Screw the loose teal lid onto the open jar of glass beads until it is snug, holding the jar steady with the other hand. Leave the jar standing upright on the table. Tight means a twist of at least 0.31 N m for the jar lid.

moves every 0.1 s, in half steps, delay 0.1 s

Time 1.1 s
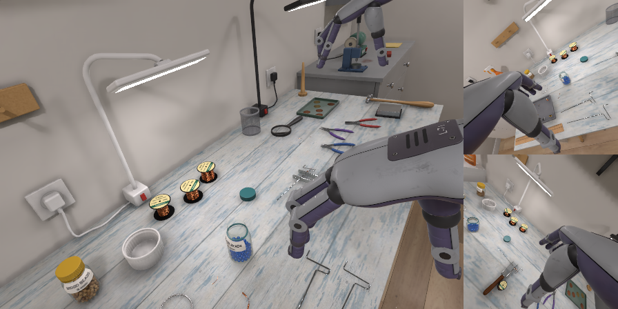C532 R561541396500600500412501547106t516488636i528615637m505616638r482616634 L527558291500600500589500454105t517512636i528385637m505384638r482384634

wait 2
Rr501490502
Rr504459498
Rr506431479
Rr505432459
Rr503460464
Rr501483475
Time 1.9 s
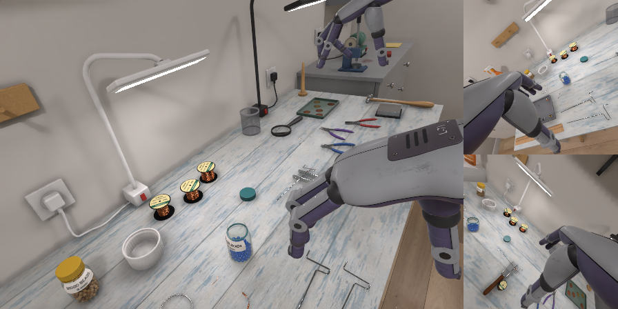C532 R561541396501600500412501547106t516488636i528615637m505616638r489540607 L527558291500600500589500454105t517512636i528385637m505384638r482384634

Rr500495488
Rr500497492
R494506499m500499500r500499496 L495504503501500496500
R486514499500498500500 L488510507502498492500i500501500r500501500
R467532498500496500500t500503501i500499500m500499500 L472522514506496483500t500497501i500502501m500501500r500502500
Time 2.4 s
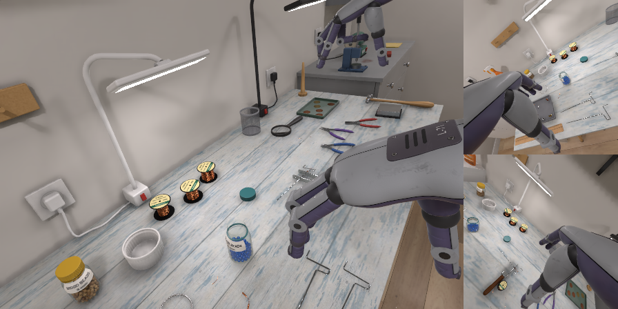C532 R560541396500600500412500547106t516488636i528615637m506616638r489531588 L526558291501600501589499454105t517512636i528385637m506384638r482384634

R449550498500496500500t500511503i500495502m500495501r500499497 L456534520511492472500t500491502i500505501m500503500r500503500
R433568496500494500500t500504501i500496501m500496500r500499500 L442548529515490463500t500498501i500503501m500501500
R421580495500492500500t500508502i500493501m500494500r500500499 L434556535521490458500t500491502i499507501m500504500r500503500
R413588493500492500500t500499499i500499499m500499499r500501502 L431560537528492460500t500501500i500501500m500503500
R413588493501492502500t500501499i500498499m500497500 L431560537535492465500t500496501i500501500m500501500r500504500
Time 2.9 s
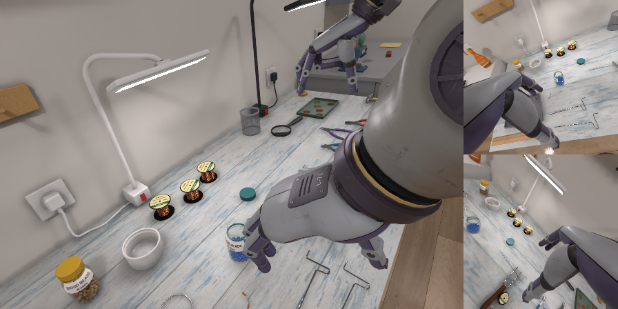C532 R546556395501600500409501542099t517495638i528609639m506610638r489530587 L515568298528595513589479459101t517506637i528390639m506387638r483387634

R415586494501492502500t500500499i500498499m500496500r500500501 L432560535540492471500t500490501i500504501m500503500
R415586496500492502500t500502500i500498500m500497500 L434560534545490476500t500499500i500501500m500501500r500504500
R413586493500492502500t500512502i500493501m500492500r500499496 L437558532547488483500t500494501i500504501m500504500r500502500
R415586496501492502500t500502500i500499500m500499500r500500499 L441556531547486491500t500506498i500498499r500502500
R413588495502492500500t500506500i500496500m500496500r500500499 L443558530550484498500t500502498i500501499m500504500r500502500
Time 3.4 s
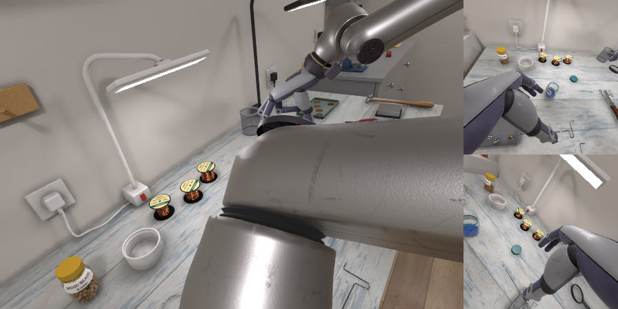C532 R523580393501600500406501535089t517499638i527605638m505605638r489530587 L498583309548573548585473455091t517500638i527394639m505390638r483392634

R413586495500492502500t500495499i500500499m500498500r500500502 L450554529551480502500i500500499m500503500r500502500
R415588496500492502500t500500499i500496500m500495500r500500502 L453560532548478505500t500499499i500502499m500504500r500503500
R422588498501492502500t500501499i500495500m500496500 L461566536544480506500t500495501i500502500
R437588497t500502499 L470572538534484504500t500487501i500506501m500505500r500502500
R461582499502496500500t500501500i500499500 L487568536522488503500t500498500i500501500m500501500
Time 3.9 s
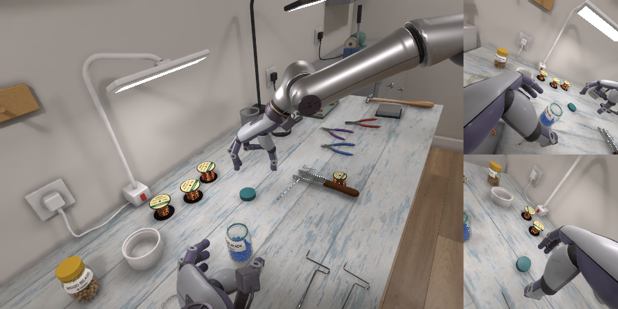C532 R500604391500600499404501528081t517502637i527600638m506599638r489530588 L484598319536546581592495462088t517500637i527396638m505396638r483396634

R479566501t500509500i500496500m500495499r500500497 L501556531t500504499
R492546500t500502500i500499500m500499500r500501500 L505540522504496499500i500499499
R498524500m500501500 L503520511
Ri500502500r500500501 L501508502t500501500
Ri500501500
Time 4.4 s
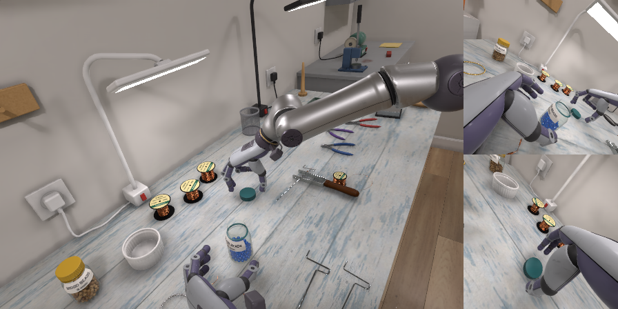C532 R495620391500600500403500526074t517506637i527597638m505597638r489531588 L482611326530537588595500467086t517500637i527398638m506397638r483396634

hold
Rt500501500m500499500 Lt500499500i500502500m500501500r500501500
R500500500t500502500 L501500504t500497500r500503500
R500502500t500509500i500496500m500496500r500500499 L502502507500502502500t500488501i499507501m500503500
R502502499498500501500t500503500i500498500m500497500r500500501 L504504509t500496500i500503500m500501500
R502504499t500504500i500495500m500495500 L504504509t500501500i500499500m500502500r500501500
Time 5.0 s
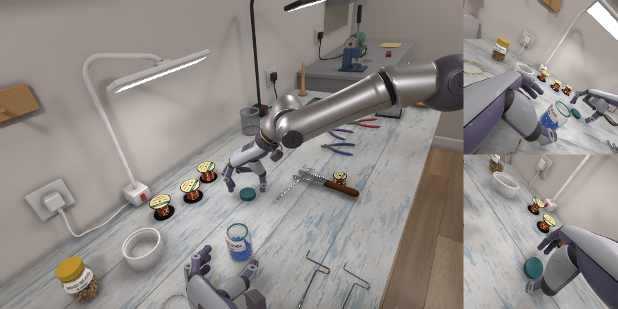C532 R495620391500600500403500526072t517508637i527597638m506596638r489531588 L483611327531538587594500467080t517496637i527401638m505398638r484399634

R502504500t500502500i500495500m500495500r500500501 L505502512i500497500
R502508499 L506502510
R502510500t500506500i500498500r500500499 L504502507
R500510500t500513499i500495500m500494499r500499495
R500510500t500503500i500498500m500498500r500500499
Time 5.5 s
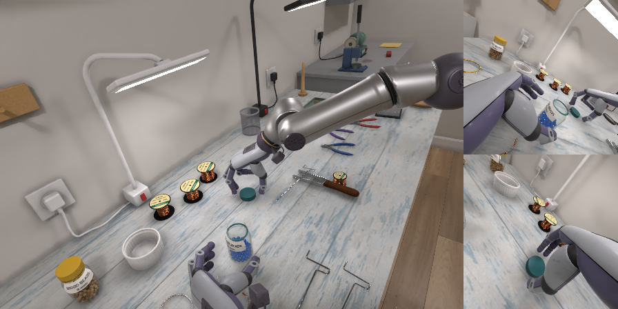C532 R495622390500600499403500526060t517513637i526590638m506590638r489531588 L484612329531538587594500467080t516497637i527400638m505400638r484399634

R500510500t500496500i500501500m500501500r500500501
R500512500i500502500
R500510500
R500510500
R500510500
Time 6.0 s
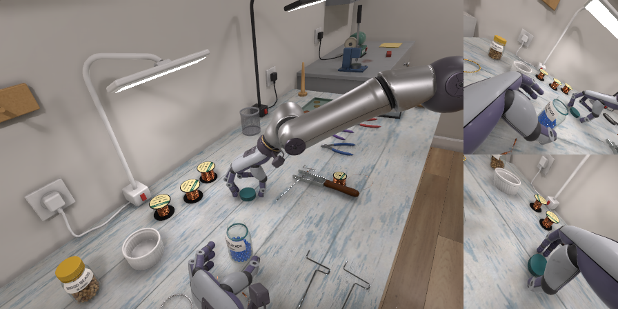C532 R495625390500600499403500526059t517514637i526590638m505590638r489530588 L484612329531538587594500467080t516497637i527400638m506400638r484399634

R500510500
R500500500
hold
Rt499499500
hold
hold
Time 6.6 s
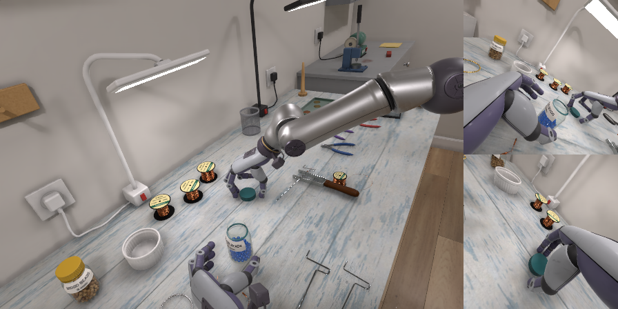C532 R495625390500600499403500526060t517513637i526590638m506590638r489530588 L484612329531538587594500467080t516497637i527400638m506400638r484399634

hold
Rt500504500i500496500m500496500 L505504512t500498500i500502500m500502500r500502500
Rt500505500i500495500m500495500 L510508525t500495500r500504500
R500498502t500505500i500495500 L516512537t500499500i500501500m500502500r500502500
Rt500505500i500495500m500495500 L517512539t500496500i500504500m500505500r500505500
Rt500504500i499495500m500496500 L517514539m500504500
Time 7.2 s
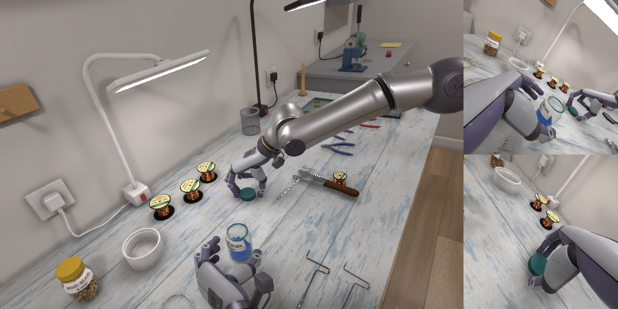C532 R495625391500600499403500526051t517518637i526585638m506585638r489530588 L486614335531538587594500467075t517494637i527402638m506402638r484402634

Rt500504500i499494500m500496500 L514512534t500496500m500505500r500505500
Rt500503500i499494500m500496500 L509508523t500496500i500504500m500505500r500505500
R500498500t500499500i499494500m500496500 L507504514t500496500m500505500r500505500
R500494500i500500499m500496500 L504502507t500496500i500504500m500505500r500505500
R500488500t500506499i500497499m500499499 Lt500496500i500504500m500499500r500505500
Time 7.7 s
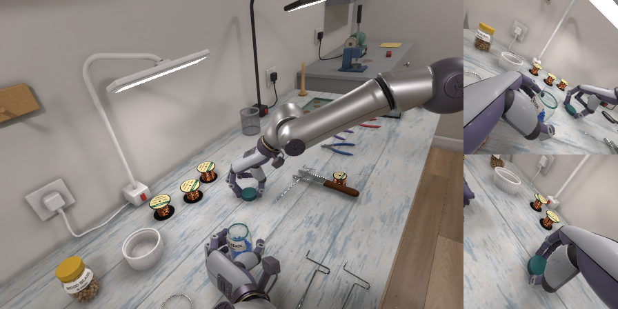C532 R495625391500600499403500526043t517519637i525578638m505579638r489530588 L489616342531538587594500467063t517488637i526408638m505410638r485410634

R500480498t501518497i499493498m500496498r500499496 Lt500496500i500504500m500498500r500505500
R500472500t502526495i499487498m500491497r500498495 Lt500496500i500505500r500505500
R500466500t502526494i499485497m500488496r500499495 Lt500496500i500505500r500505500
R500462500t502525494i499484496m500487496r500499495 Lt500496500i499505500r500505500
R500462500t502525494r500499495 Lt500501500i499506500r500499500
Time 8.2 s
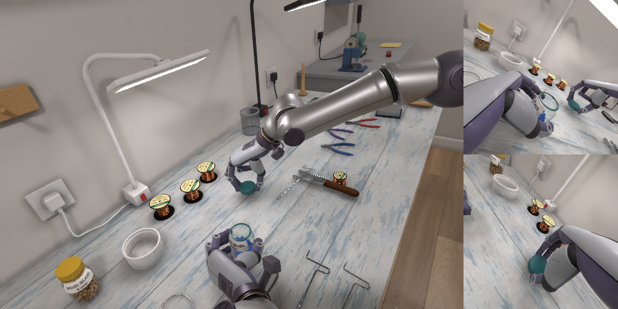C532 R495618391500600499403500526039t517523636i525578638m505578637r489529583 L489616342531538587594500467055t517483637i526415638m505409638r485416634

R500468500r500499495 Li499506500r500499500
R500482498t502526493r500499495 Lt500493499i500504499m500502499r500502500
Rr500499495 Lt501481497i499508498m500505499
R500500500r500500495 Lt502471494i499513497m500508499r500504499
Li499515497m500507499r500505499
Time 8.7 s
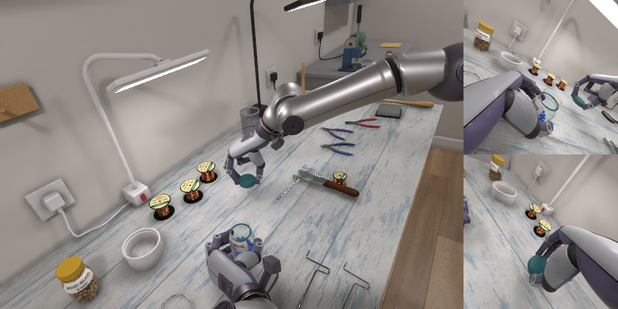C532 R495612391500600499403500526038t517522637i525577638m506578637r489527574 L489616342531538587594500467048t517480636i525417638m506413637r485416634

Rr500500497 Lt501474494i499518496m500506499
Li498519496
hold
hold
hold
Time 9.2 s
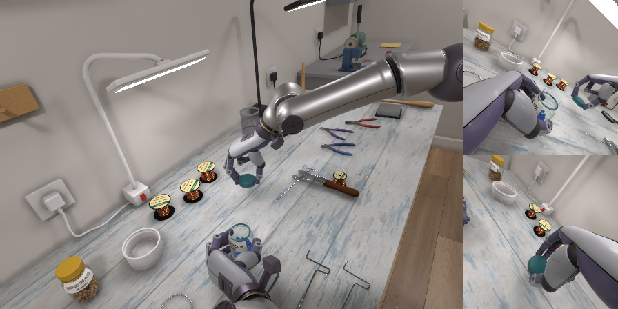C532 R495612391500600499403500526038t517522637i525577638m505578637r489527571 L489616342531538587594500467047t517480636i525417638m505415637r485416634

hold
hold
hold
hold
R500498498
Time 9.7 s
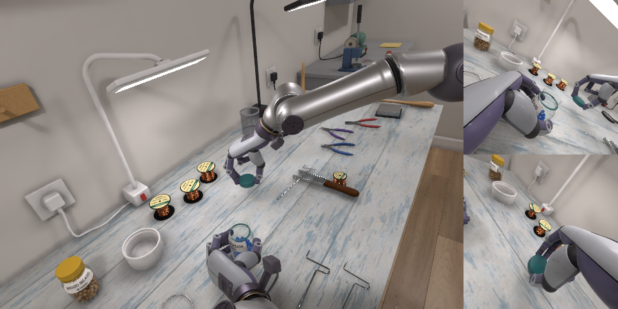C532 R495612391500600499403500526038t517522637i525577638m505578637r489527571 L489616342531538587594500467047t517480636i525417638m506415637r485416634

R504490493 L502500500
R506478485 L504498501
R511456470 L508494500
R515438454 L513492499
R521426439500492500500 L519490498
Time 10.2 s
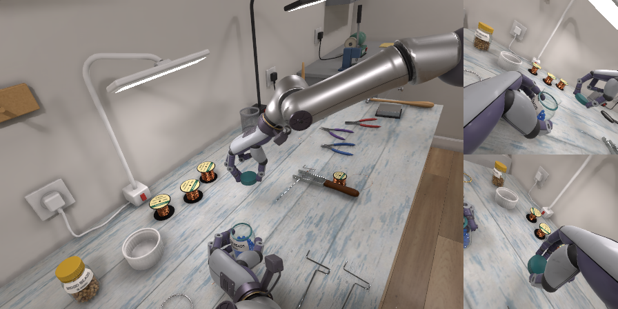C532 R498603384499600499403500526038t517522637i525577638m505578637r489527571 L491615342531538587594500467047t516480636i525417638m505415637r485416634

R525430432500482498500 L523492499
R527446432500468498500 L531494499
R523474440500454498500 L533498500
R519490445500446500500 L537500499
R516496450500446500500 L537500499
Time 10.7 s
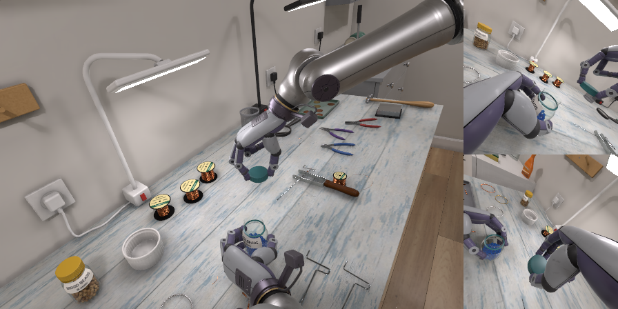C532 R503592369500600501400500499038t517522637i525577638m505578637r489527571 L498614342530538587594500467047t516480636i525417638m505415637r485416634

R516500452498446500500 L537500499
R516502452498444500500 L535500500
R515502454498444500500 L531500499
R515502454499446498500 L529500499t503474494
R515504454500446498500 L523502499
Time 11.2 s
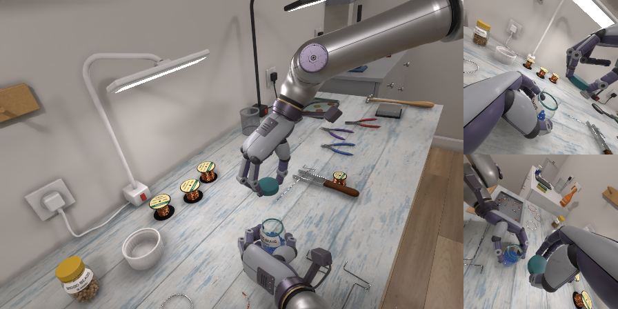C532 R508591356500600501413500450038t517522637i525577638m505578637r489527571 L507614342530538587594500467047t516480636i525417638m506415637r485416634

R515504454500446500500 L516502500
R514512458498444500500 L515504499
R513520462498446500500 L513504499
R512526468499450498500 L508504500
R509526473499456498500 L508504500
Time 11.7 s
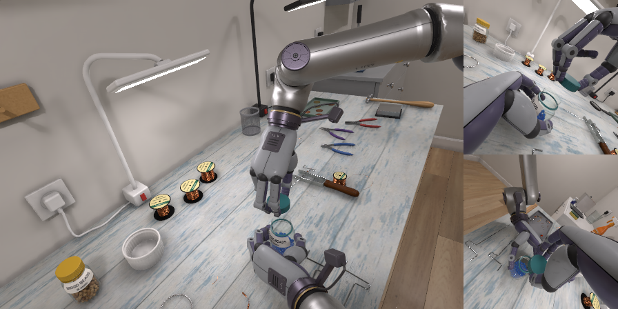C532 R512594345500600501448500415038t517522637i525577638m505578637r489527571 L512615342530538587594500467047t517480636i525417638m505415637r485416634

R504522483500470500500 L508506500
R505516489500480500500 L506504499
hold
R500504498
hold
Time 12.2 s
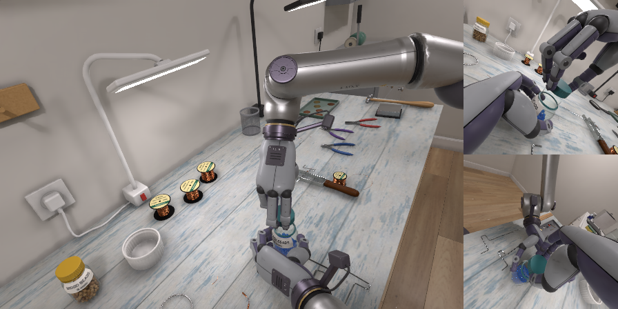C532 R513598341500600501467501406038t517522637i525577638m505578637r489527571 L513616342531538587594500467047t517480636i525417638m505415637r485416634

hold
hold
hold
hold
hold
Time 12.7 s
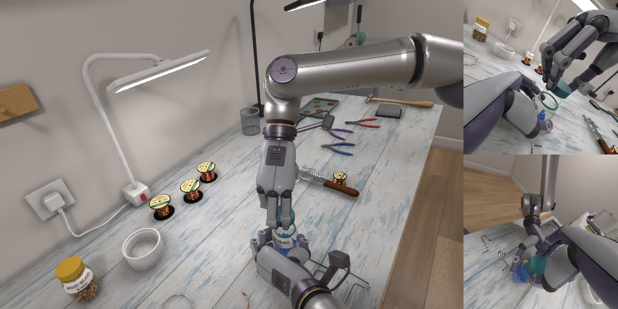C532 R513598341500600501467501406038t517522637i525577638m505578637r489527571 L513616342531538587594500467047t517480636i525417638m506415637r485416634

hold
hold
hold
hold
hold
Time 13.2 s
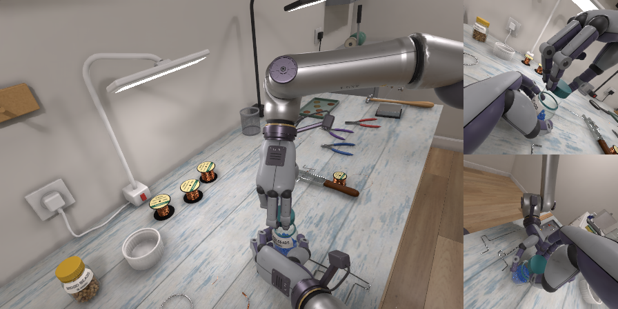C532 R513598341500600501467501406038t517522637i525577638m506578637r489527571 L513616342531538587594500467047t517480636i525417638m505415637r485416634

hold
hold
hold
Rt501526493
hold
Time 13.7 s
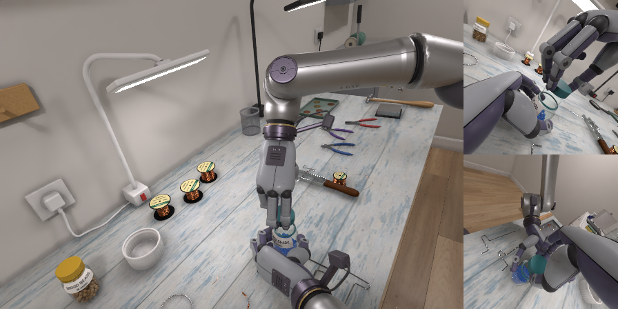C532 R513598341500600501467501406038t517522637i525577638m506578637r489527571 L513616342531538587594500467047t517480636i525417638m505415637r485416634

hold
Lt501475495m500505499
hold
hold
hold
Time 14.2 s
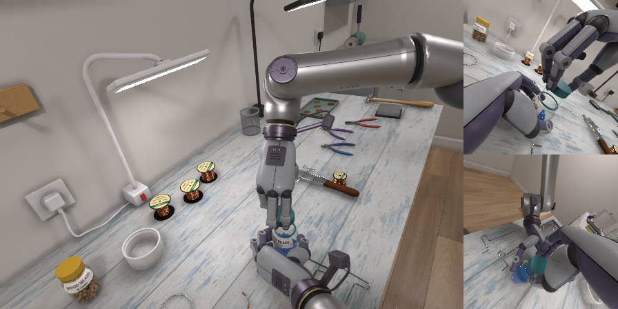C532 R513598341500600501467501406038t516522637i525577638m506578637r489527571 L513616342531538587594500467047t517480637i525418638m506415637r485416634

hold
hold
hold
hold
hold
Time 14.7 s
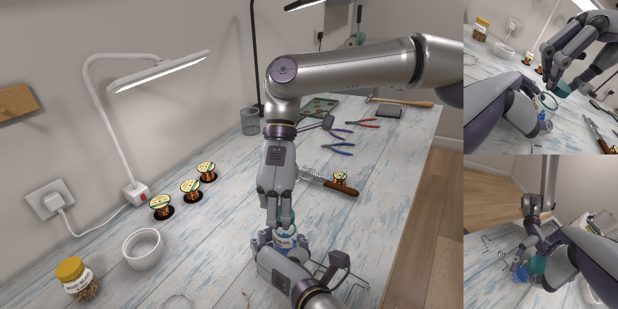C532 R513598341500600501467501406038t516522637i525577638m506578637r489527571 L513616342531538587594500467047t517480637i525418638m505415637r485416634

hold
R502506500
R504510499
R504510499
R502510500
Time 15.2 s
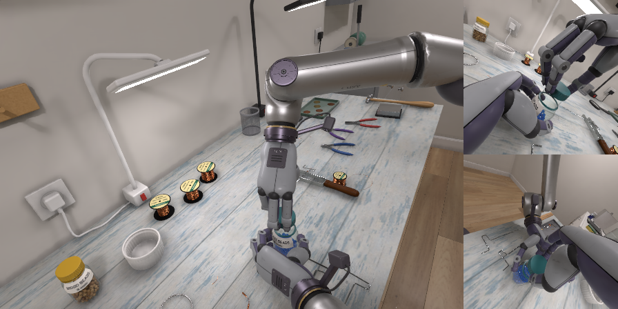C532 R514600341500600501467501406038t516522637i525577638m505578637r489527571 L513616342531538587594500467047t517480637i525418638m505415637r485416634

R500512500
R500512500
R500512500
R500512500
R500512500
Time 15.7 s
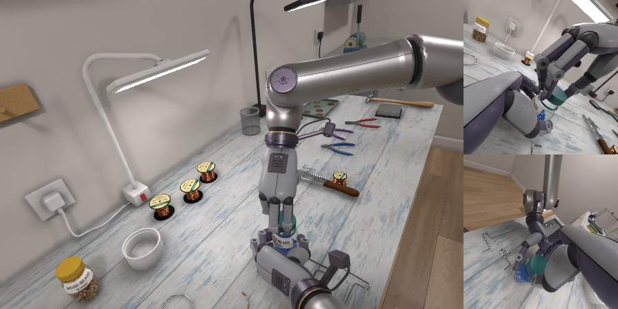C532 R514603341500600501467501406038t516522637i525577638m506578637r489527571 L513616342531538587594500467047t517480637i525418638m506415637r485416634

R500510500
hold
hold
hold
hold
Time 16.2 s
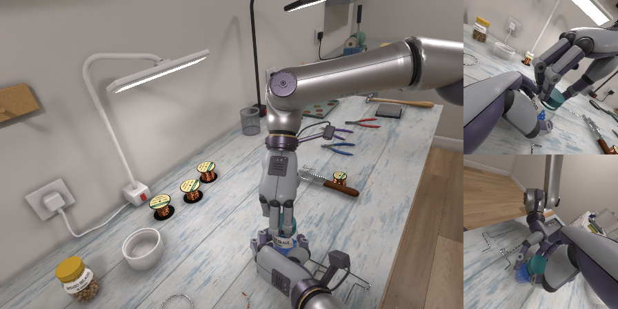C532 R514604341500600500467500406038t516522637i525577638m506578637r489527571 L513616342531538587594500467047t517480637i525418638m505415637r485416634

hold
hold
hold
hold
hold
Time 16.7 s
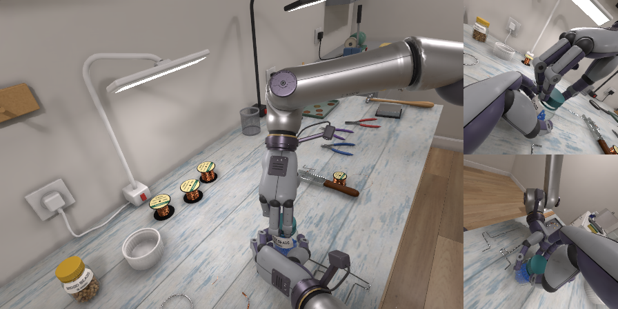C532 R514604341500600500467500406038t516522637i525577638m505578637r489527571 L513616342531538587594500467047t517480637i525418638m505415637r485416634

hold
hold
R500502502500504500500
R500502502500522500500t502530492i499483496m500486496 Lt502471493i499520496m500506499r500507498
R500502500500546500500t503531491m500486495 Lt502470492m500506498
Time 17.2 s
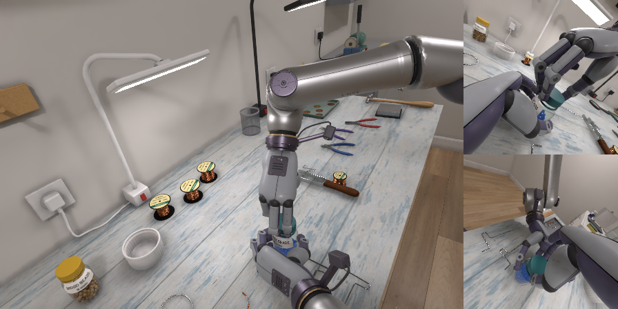C532 R514604341500600500464500407038t516522637i525577638m506578637r489527571 L513616342531538587594500467047t517480637i525418638m506415637r485416634

R500504500500572500500 Li498521495
R500504500500588500500 Lr500506499
R500504502502584500500
R501504502502572500500
R501504502502556500500
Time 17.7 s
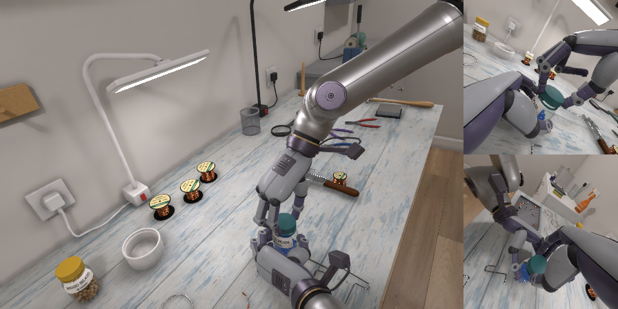C532 R514604342501600500410501456038t517523636i525577638m506578637r489527571 L513616342531538587594500467046t517479637i525418638m505415637r485416634

R500504500502542500500
R499504504502532500500
R500504502500522500500
R500502502500516500500
R500502500500516498500
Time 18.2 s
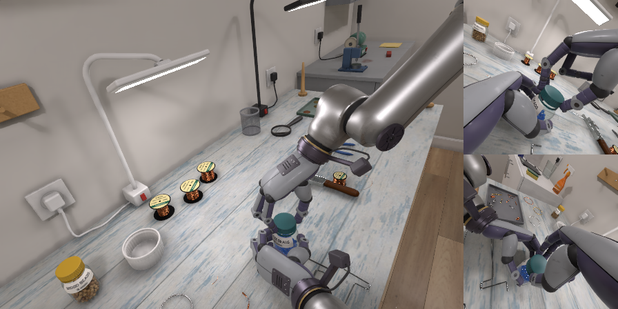C532 R514604342500600500402500481038t517523636i525577638m506578637r489527571 L513616342531538587594500467046t517479637i525418638m505415637r485416634

R500504500500518498500
R500504500500520500500
R502504500500530500500
R502504500500544500500
R500504502500558500500
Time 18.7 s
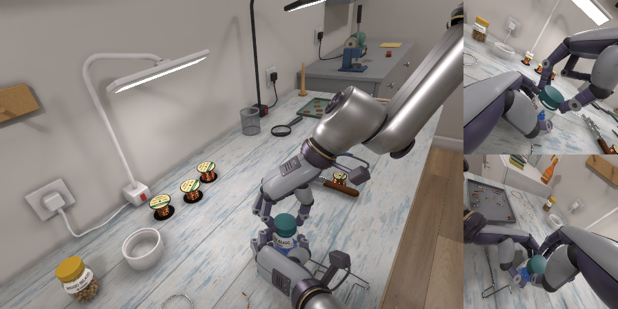C532 R514604341500600500400500502038t516523636i525578638m505578637r489527571 L513616342531538587594500467046t517480637i525418638m505416637r485416634

R497504503500578500500
R497504503500594500500
R499504504502602499500
R499504504502604499500
R501504502502604499500
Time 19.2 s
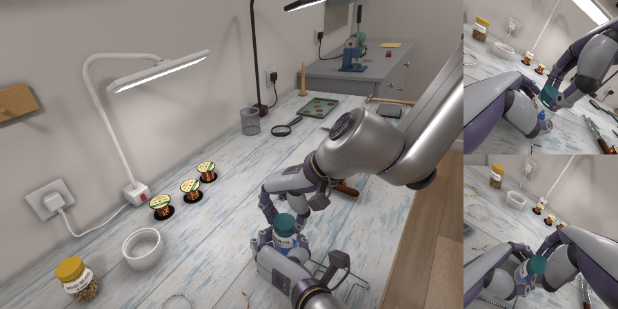C532 R513604342499600499432500573038t516523636i525577638m506578637r489527571 L513616342531538587594500467046t517480636i525418638m505416637r485416634

R501504502502602499500
R502504500501594496500
R502504500501582496500
R502504500500570498500t502519496i499489497m500491497
R502504499500556498500t500503500i500498500m500498500
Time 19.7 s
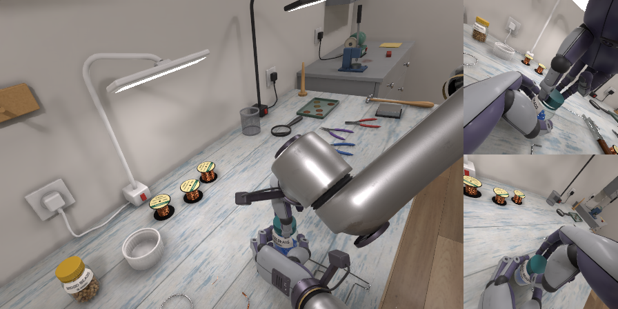C532 R513604342499600500509500600038t516523636i525577638m505578637r489527571 L513616342531538587594500467046t517480636i525418638m506415637r485416634

R502504499500540498500t500499500i500501500m500501500
R502504499500522498500t500499500i500502500m500502500
Rt501499500i500502500m500502500
R502500500t501499500i500502500m500503500
R500500500500492498500t501494500i501509500m500507500r500500505
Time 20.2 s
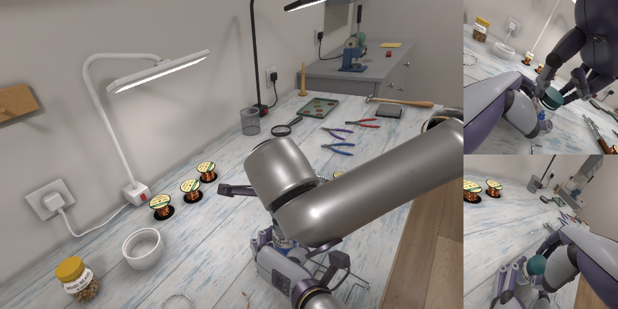C532 R514605342500600500533500594044t516519637i525580638m505581638r489527571 L513616342531538587594500467046t517480636i525418638m505415637r485416634

R500500500500476500500m500505500r500501510
R500498500500456500500t500497500i500505500m500503500r500503512
R500496500500440500500m500501500r500502510
R500498498500428500500t500501500r500502507
R500500498500418500500
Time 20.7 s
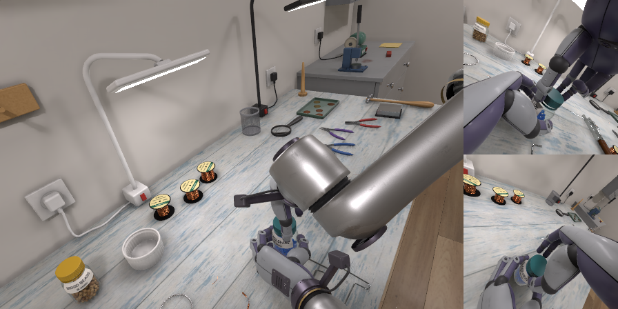C532 R513605342501600501489499599055t516515637i526587638m506586638r489530585 L513616342531538587594500467046t517480636i525418638m506415637r485416634

R500500498500408502500t500501500r500501503
R502498499498400501500
R502498499498396500500
R503500497500400500500
R502500499498400500500
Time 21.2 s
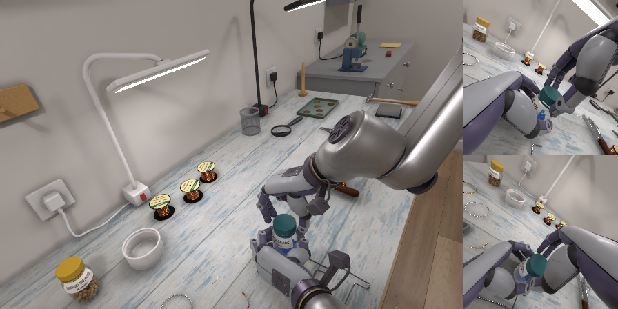C532 R514605341501600501420500560055t516516637i526587638m506587638r489531588 L513616342531538587594500467046t517480636i525418638m506415637r485416634

R502500500498412501500
R499498504498430501500
R499498504498446500500
R497498503500462502500
R497498503500474502500
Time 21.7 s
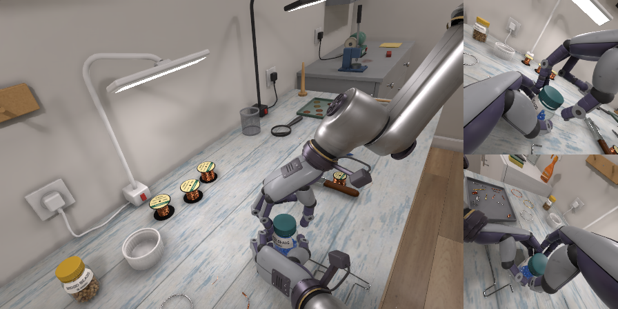C532 R514605341501600501400501496055t516516637i526587638m506587638r489531588 L513616342531538587594500467046t517480636i525418638m506415637r485416634

R497500503500482500500
R498502500500488500500
hold
R500500500500498498500
Ri500499499
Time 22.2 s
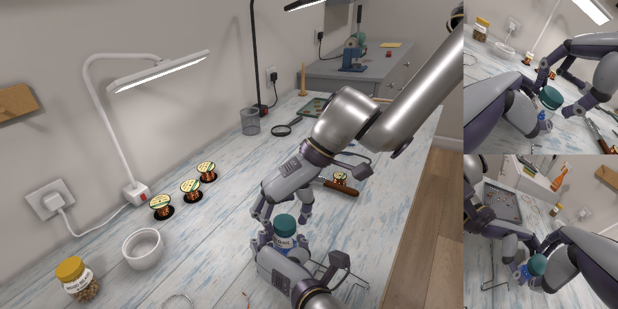C532 R514605341499600501401499484055t516516637i526587638m506587638r489531588 L513616342531538587594500467046t517480636i525418638m505415637r485416634

Rt500505500i499494499m500495500
hold
Rt500505500m500495500
Rt500504500i500496500m500495500
Rt500504500m500501500
Rt500504500i500501500m500501500
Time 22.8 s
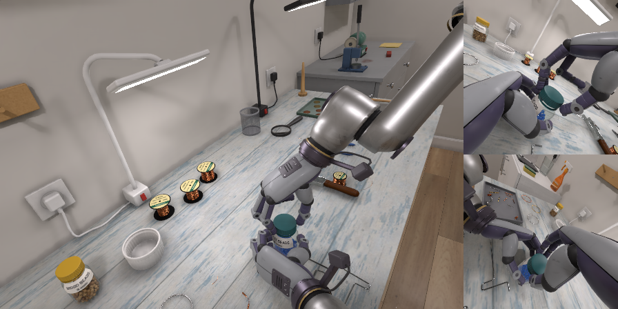C532 R514605341500600501401500484044t517521637i525581638m505582638r489531588 L513616342531538587594500467046t517480636i525418638m505416637r485416634

Rt500506499i500498500m500496499r500500499
Rt501517496i499491498m500489497r500499496
Rt502527492i499484497m500484495r500498495
Rt502529491i499483496m500483494r500499495
Rt502529491i499483496m500482494r500499495
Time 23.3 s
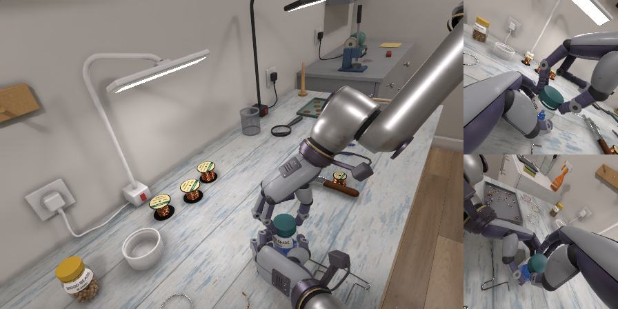C532 R514605341500600501401500484039t517525637i525580638m506581638r489530585 L513616342531538587594500467046t517480636i525418638m505415637r485416634

Rr500499495
Rr500499495
Rt501522494i499487497m500487496r500499495
Rt501520495i499488498r500499495
R500498502498502500500r500499495
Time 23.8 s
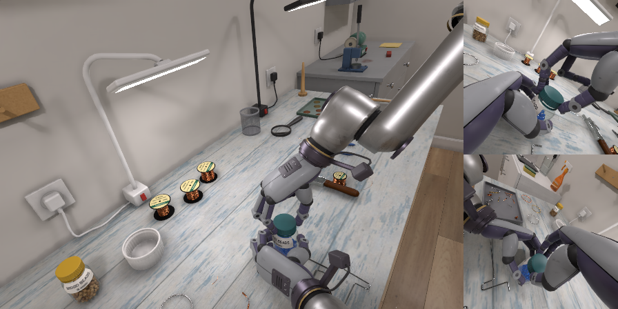C532 R514605341500600501401500484039t517525637i525580638m505580638r489528577 L513616342531538587594500467046t517480636i525418638m506415637r485416634

R500498502498504500500m500488497r500500495
R500500500500510498500
R500500498500518500500
R502500499500532500500m500488496
R502500499500552500500t502523494m500487496
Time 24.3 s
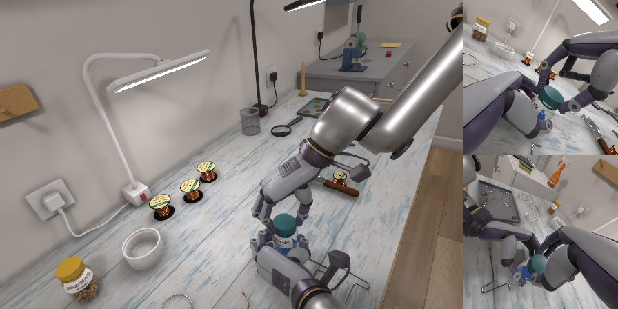C532 R514605341501600500400501491039t516524637i525579638m505580638r489528571 L513616342531538587594500467046t517480636i525418638m505416637r485416634

R500500498500570500500t502526493i499486497m500485495
R498500500500586502500t503529491i499485496m500484494
R498500500500590500500t503530491i499484496m500483494
R500500500500584500500
R502500499500568498500
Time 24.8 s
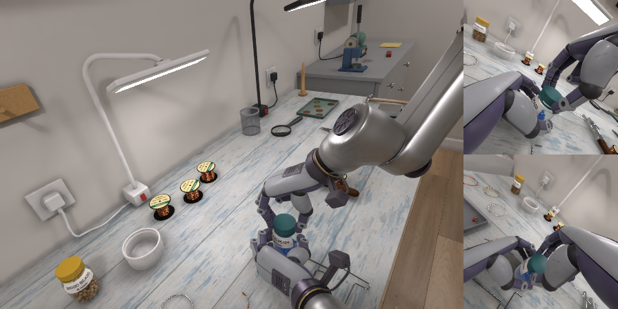C532 R513605341500600500420500560038t516524637i525579638m505580638r489528571 L513616342531538587594500467046t517480636i525418638m505416637r485416634

R503500497502550499500
R500500498502536499500
R500500500500532498500
R500500498500530498500t503527492i499486497m500485495
R500500498500530500500t502522494i499488497m500487496r500500499
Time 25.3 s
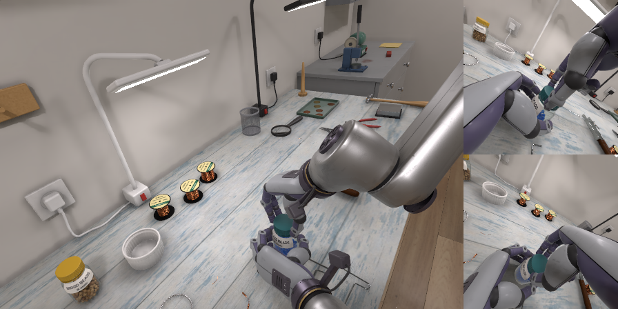C532 R513605341500600500449500586038t516525637i525579638m505580638r489528571 L513616342531538587594500467046t517480636i525418638m506416637r485416634

R500500500500530500500t503526493i499487497m500485495
R500500500500530500500t503529491i499485496m500484494
R502500499500530498500t505530491i499485496m500483494
R502500500500532498500
R500500500500532500500
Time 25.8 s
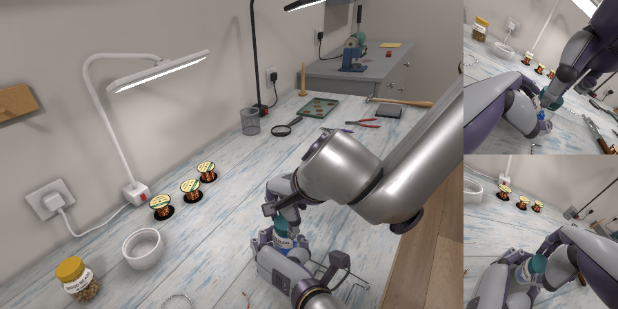C532 R513605341500600500474500597038t514525636i525579638m506580638r489528570 L513616342531538587594500466046t516480636i525419638m505416637r485416634

R500500500500532500500t507530491 Lt504470493i499519495
R500500500500526500500
R502500500500518498500
R502500500500514498500
R502500500500514500500t510531491
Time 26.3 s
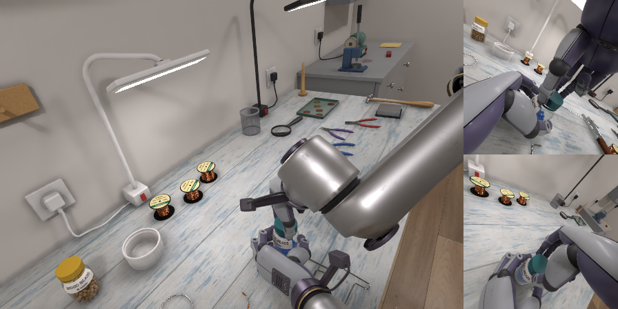C532 R513605341500600500497500600038t512524636i525578637m505581638r489528570 L513616342531538587594501466045t515480636i525420638m506416637r485416634

R502500500500512500500
R502500500500512500500 Lt506470493
R500500500500512500500
R500500500500498500500t511531491 L500500500500500500500
hold
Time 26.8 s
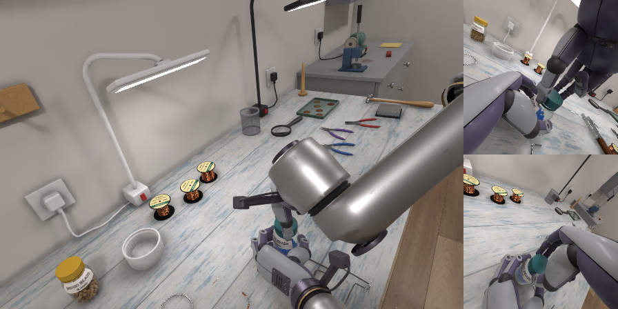C532 R513605341500600500507500600038t512524637i525578637m506581638r489528570 L514616342532538587594501466045t516480637i525420638m505416636r485416634

hold
hold
Rt511531491
Rt507521495i499491498m500488496 Lt503480496i499512497m500504499r500504499
Rt502505499i500498499m500497499 Lt501495500i500503500m500501500r500501500
Rt500499500i500501500m500501500 Lt500501500i500499500m500499500r500499500
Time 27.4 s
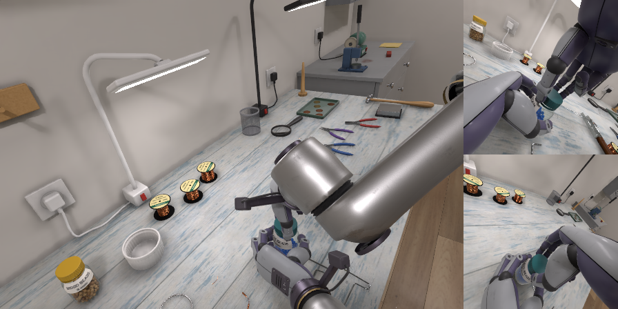C532 R513605341500600500503500600039t514524637i525578637m506580638r489528570 L514616342532538587594501465045t516479637i525420638m505416637r485416634

Rt500499500i500501500m500502500 Lt500501500i500499500m500498500r500499500
Rt500499500i500502500m500502500 Lt500501500i500498500m500498500r500498500
Rt501499500i500503500m500503500 Lt500502500i500498500m500497500r500497500
Rt501493500i501507500m500506500r500500505 Lt500507500i501492500m500493500r499493500
Rt502488500i501512501m500511500r500501510 Lt500512500i501487500m500488501r499489500
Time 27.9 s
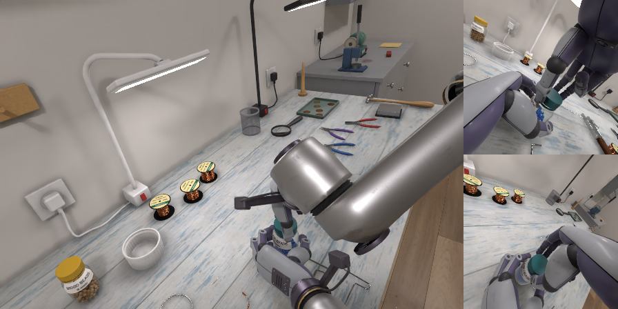C532 R513605341500600500504500600045t513521637i525581637m505583638r489528570 L514616342532538587594501466050t516482637i525417638m505414637r485414634

Rt502490500m500508500r500502514 Lt500515500i502483500m500484501r499485500
Lm500489501r499490500
Rt501499500i500501500r500502508 Lm500496500
Rt501500500
Rr500501503
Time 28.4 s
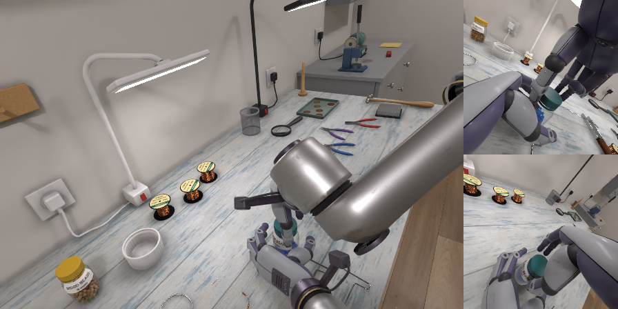C532 R513605341500600500504500600066t516510637i526593638m506593638r489530585 L514616342532538587594501466084t516498637i527399638m506397638r484398634

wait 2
R500498500
R500494500
R500484500 L499500498
R501470502500498500500 L497500495
R509446506500492500500 L498498493
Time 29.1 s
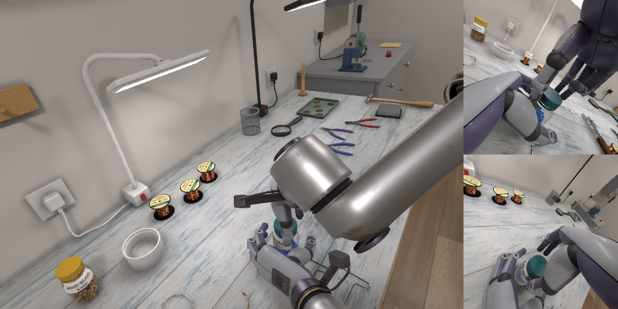C532 R513604341500600500504500600066t516510637i526592638m505593638r489531588 L514616342532538587594501466084t516499637i527398638m505398638r484398634

R519430517500484500500 L498496491
R537426534500470500500 L494496484
R551434543500458500500 L487494470
R555440546500456500500 L480484446
R546456538498462500500 L474476428
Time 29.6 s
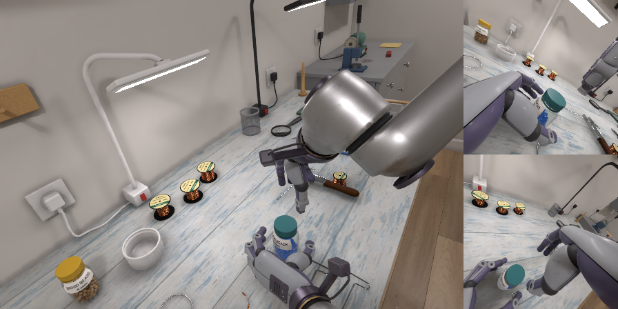C532 R520586348500600501482499598066t516510637i526592638m506593638r489531588 L512615337532538587594501466084t516499637i527398638m506398638r484398634

R533468526498474500500 L473462426
R519482517500484500500 L474456436
L482466455
R501498502 L492480475
L497492489
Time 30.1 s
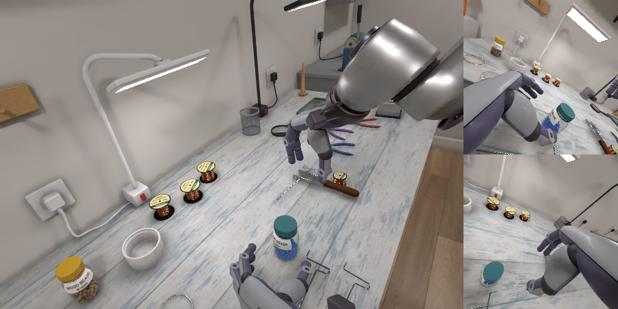C532 R528579354500600500461500592066t516510637i526592638m505593638r489531588 L506606320531538587594501466084t516499637i527398638m505398638r484398634

L499496498
R500500500
hold
hold
hold
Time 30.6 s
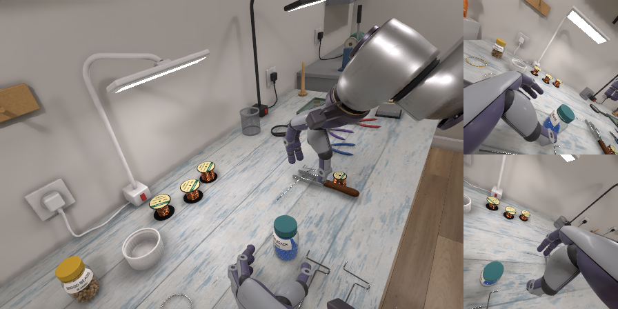C532 R528579354500600500461500592066t516510637i526592638m505593638r489531588 L505605319532538587594501466084t516499637i527398638m506398638r484398634

hold
hold
hold
hold
hold
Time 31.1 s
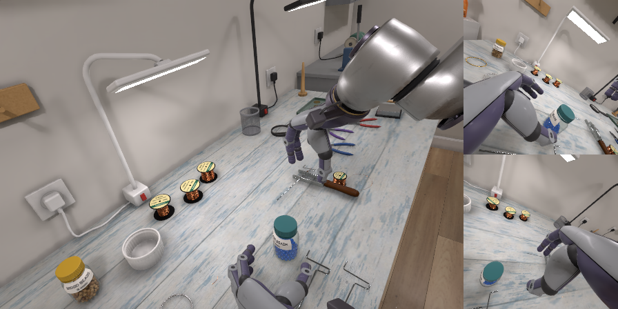C532 R528579354500600500461500592066t516510637i526592638m506593638r489531588 L505605319532538587594501466084t516499637i527398638m505398638r484398634

done
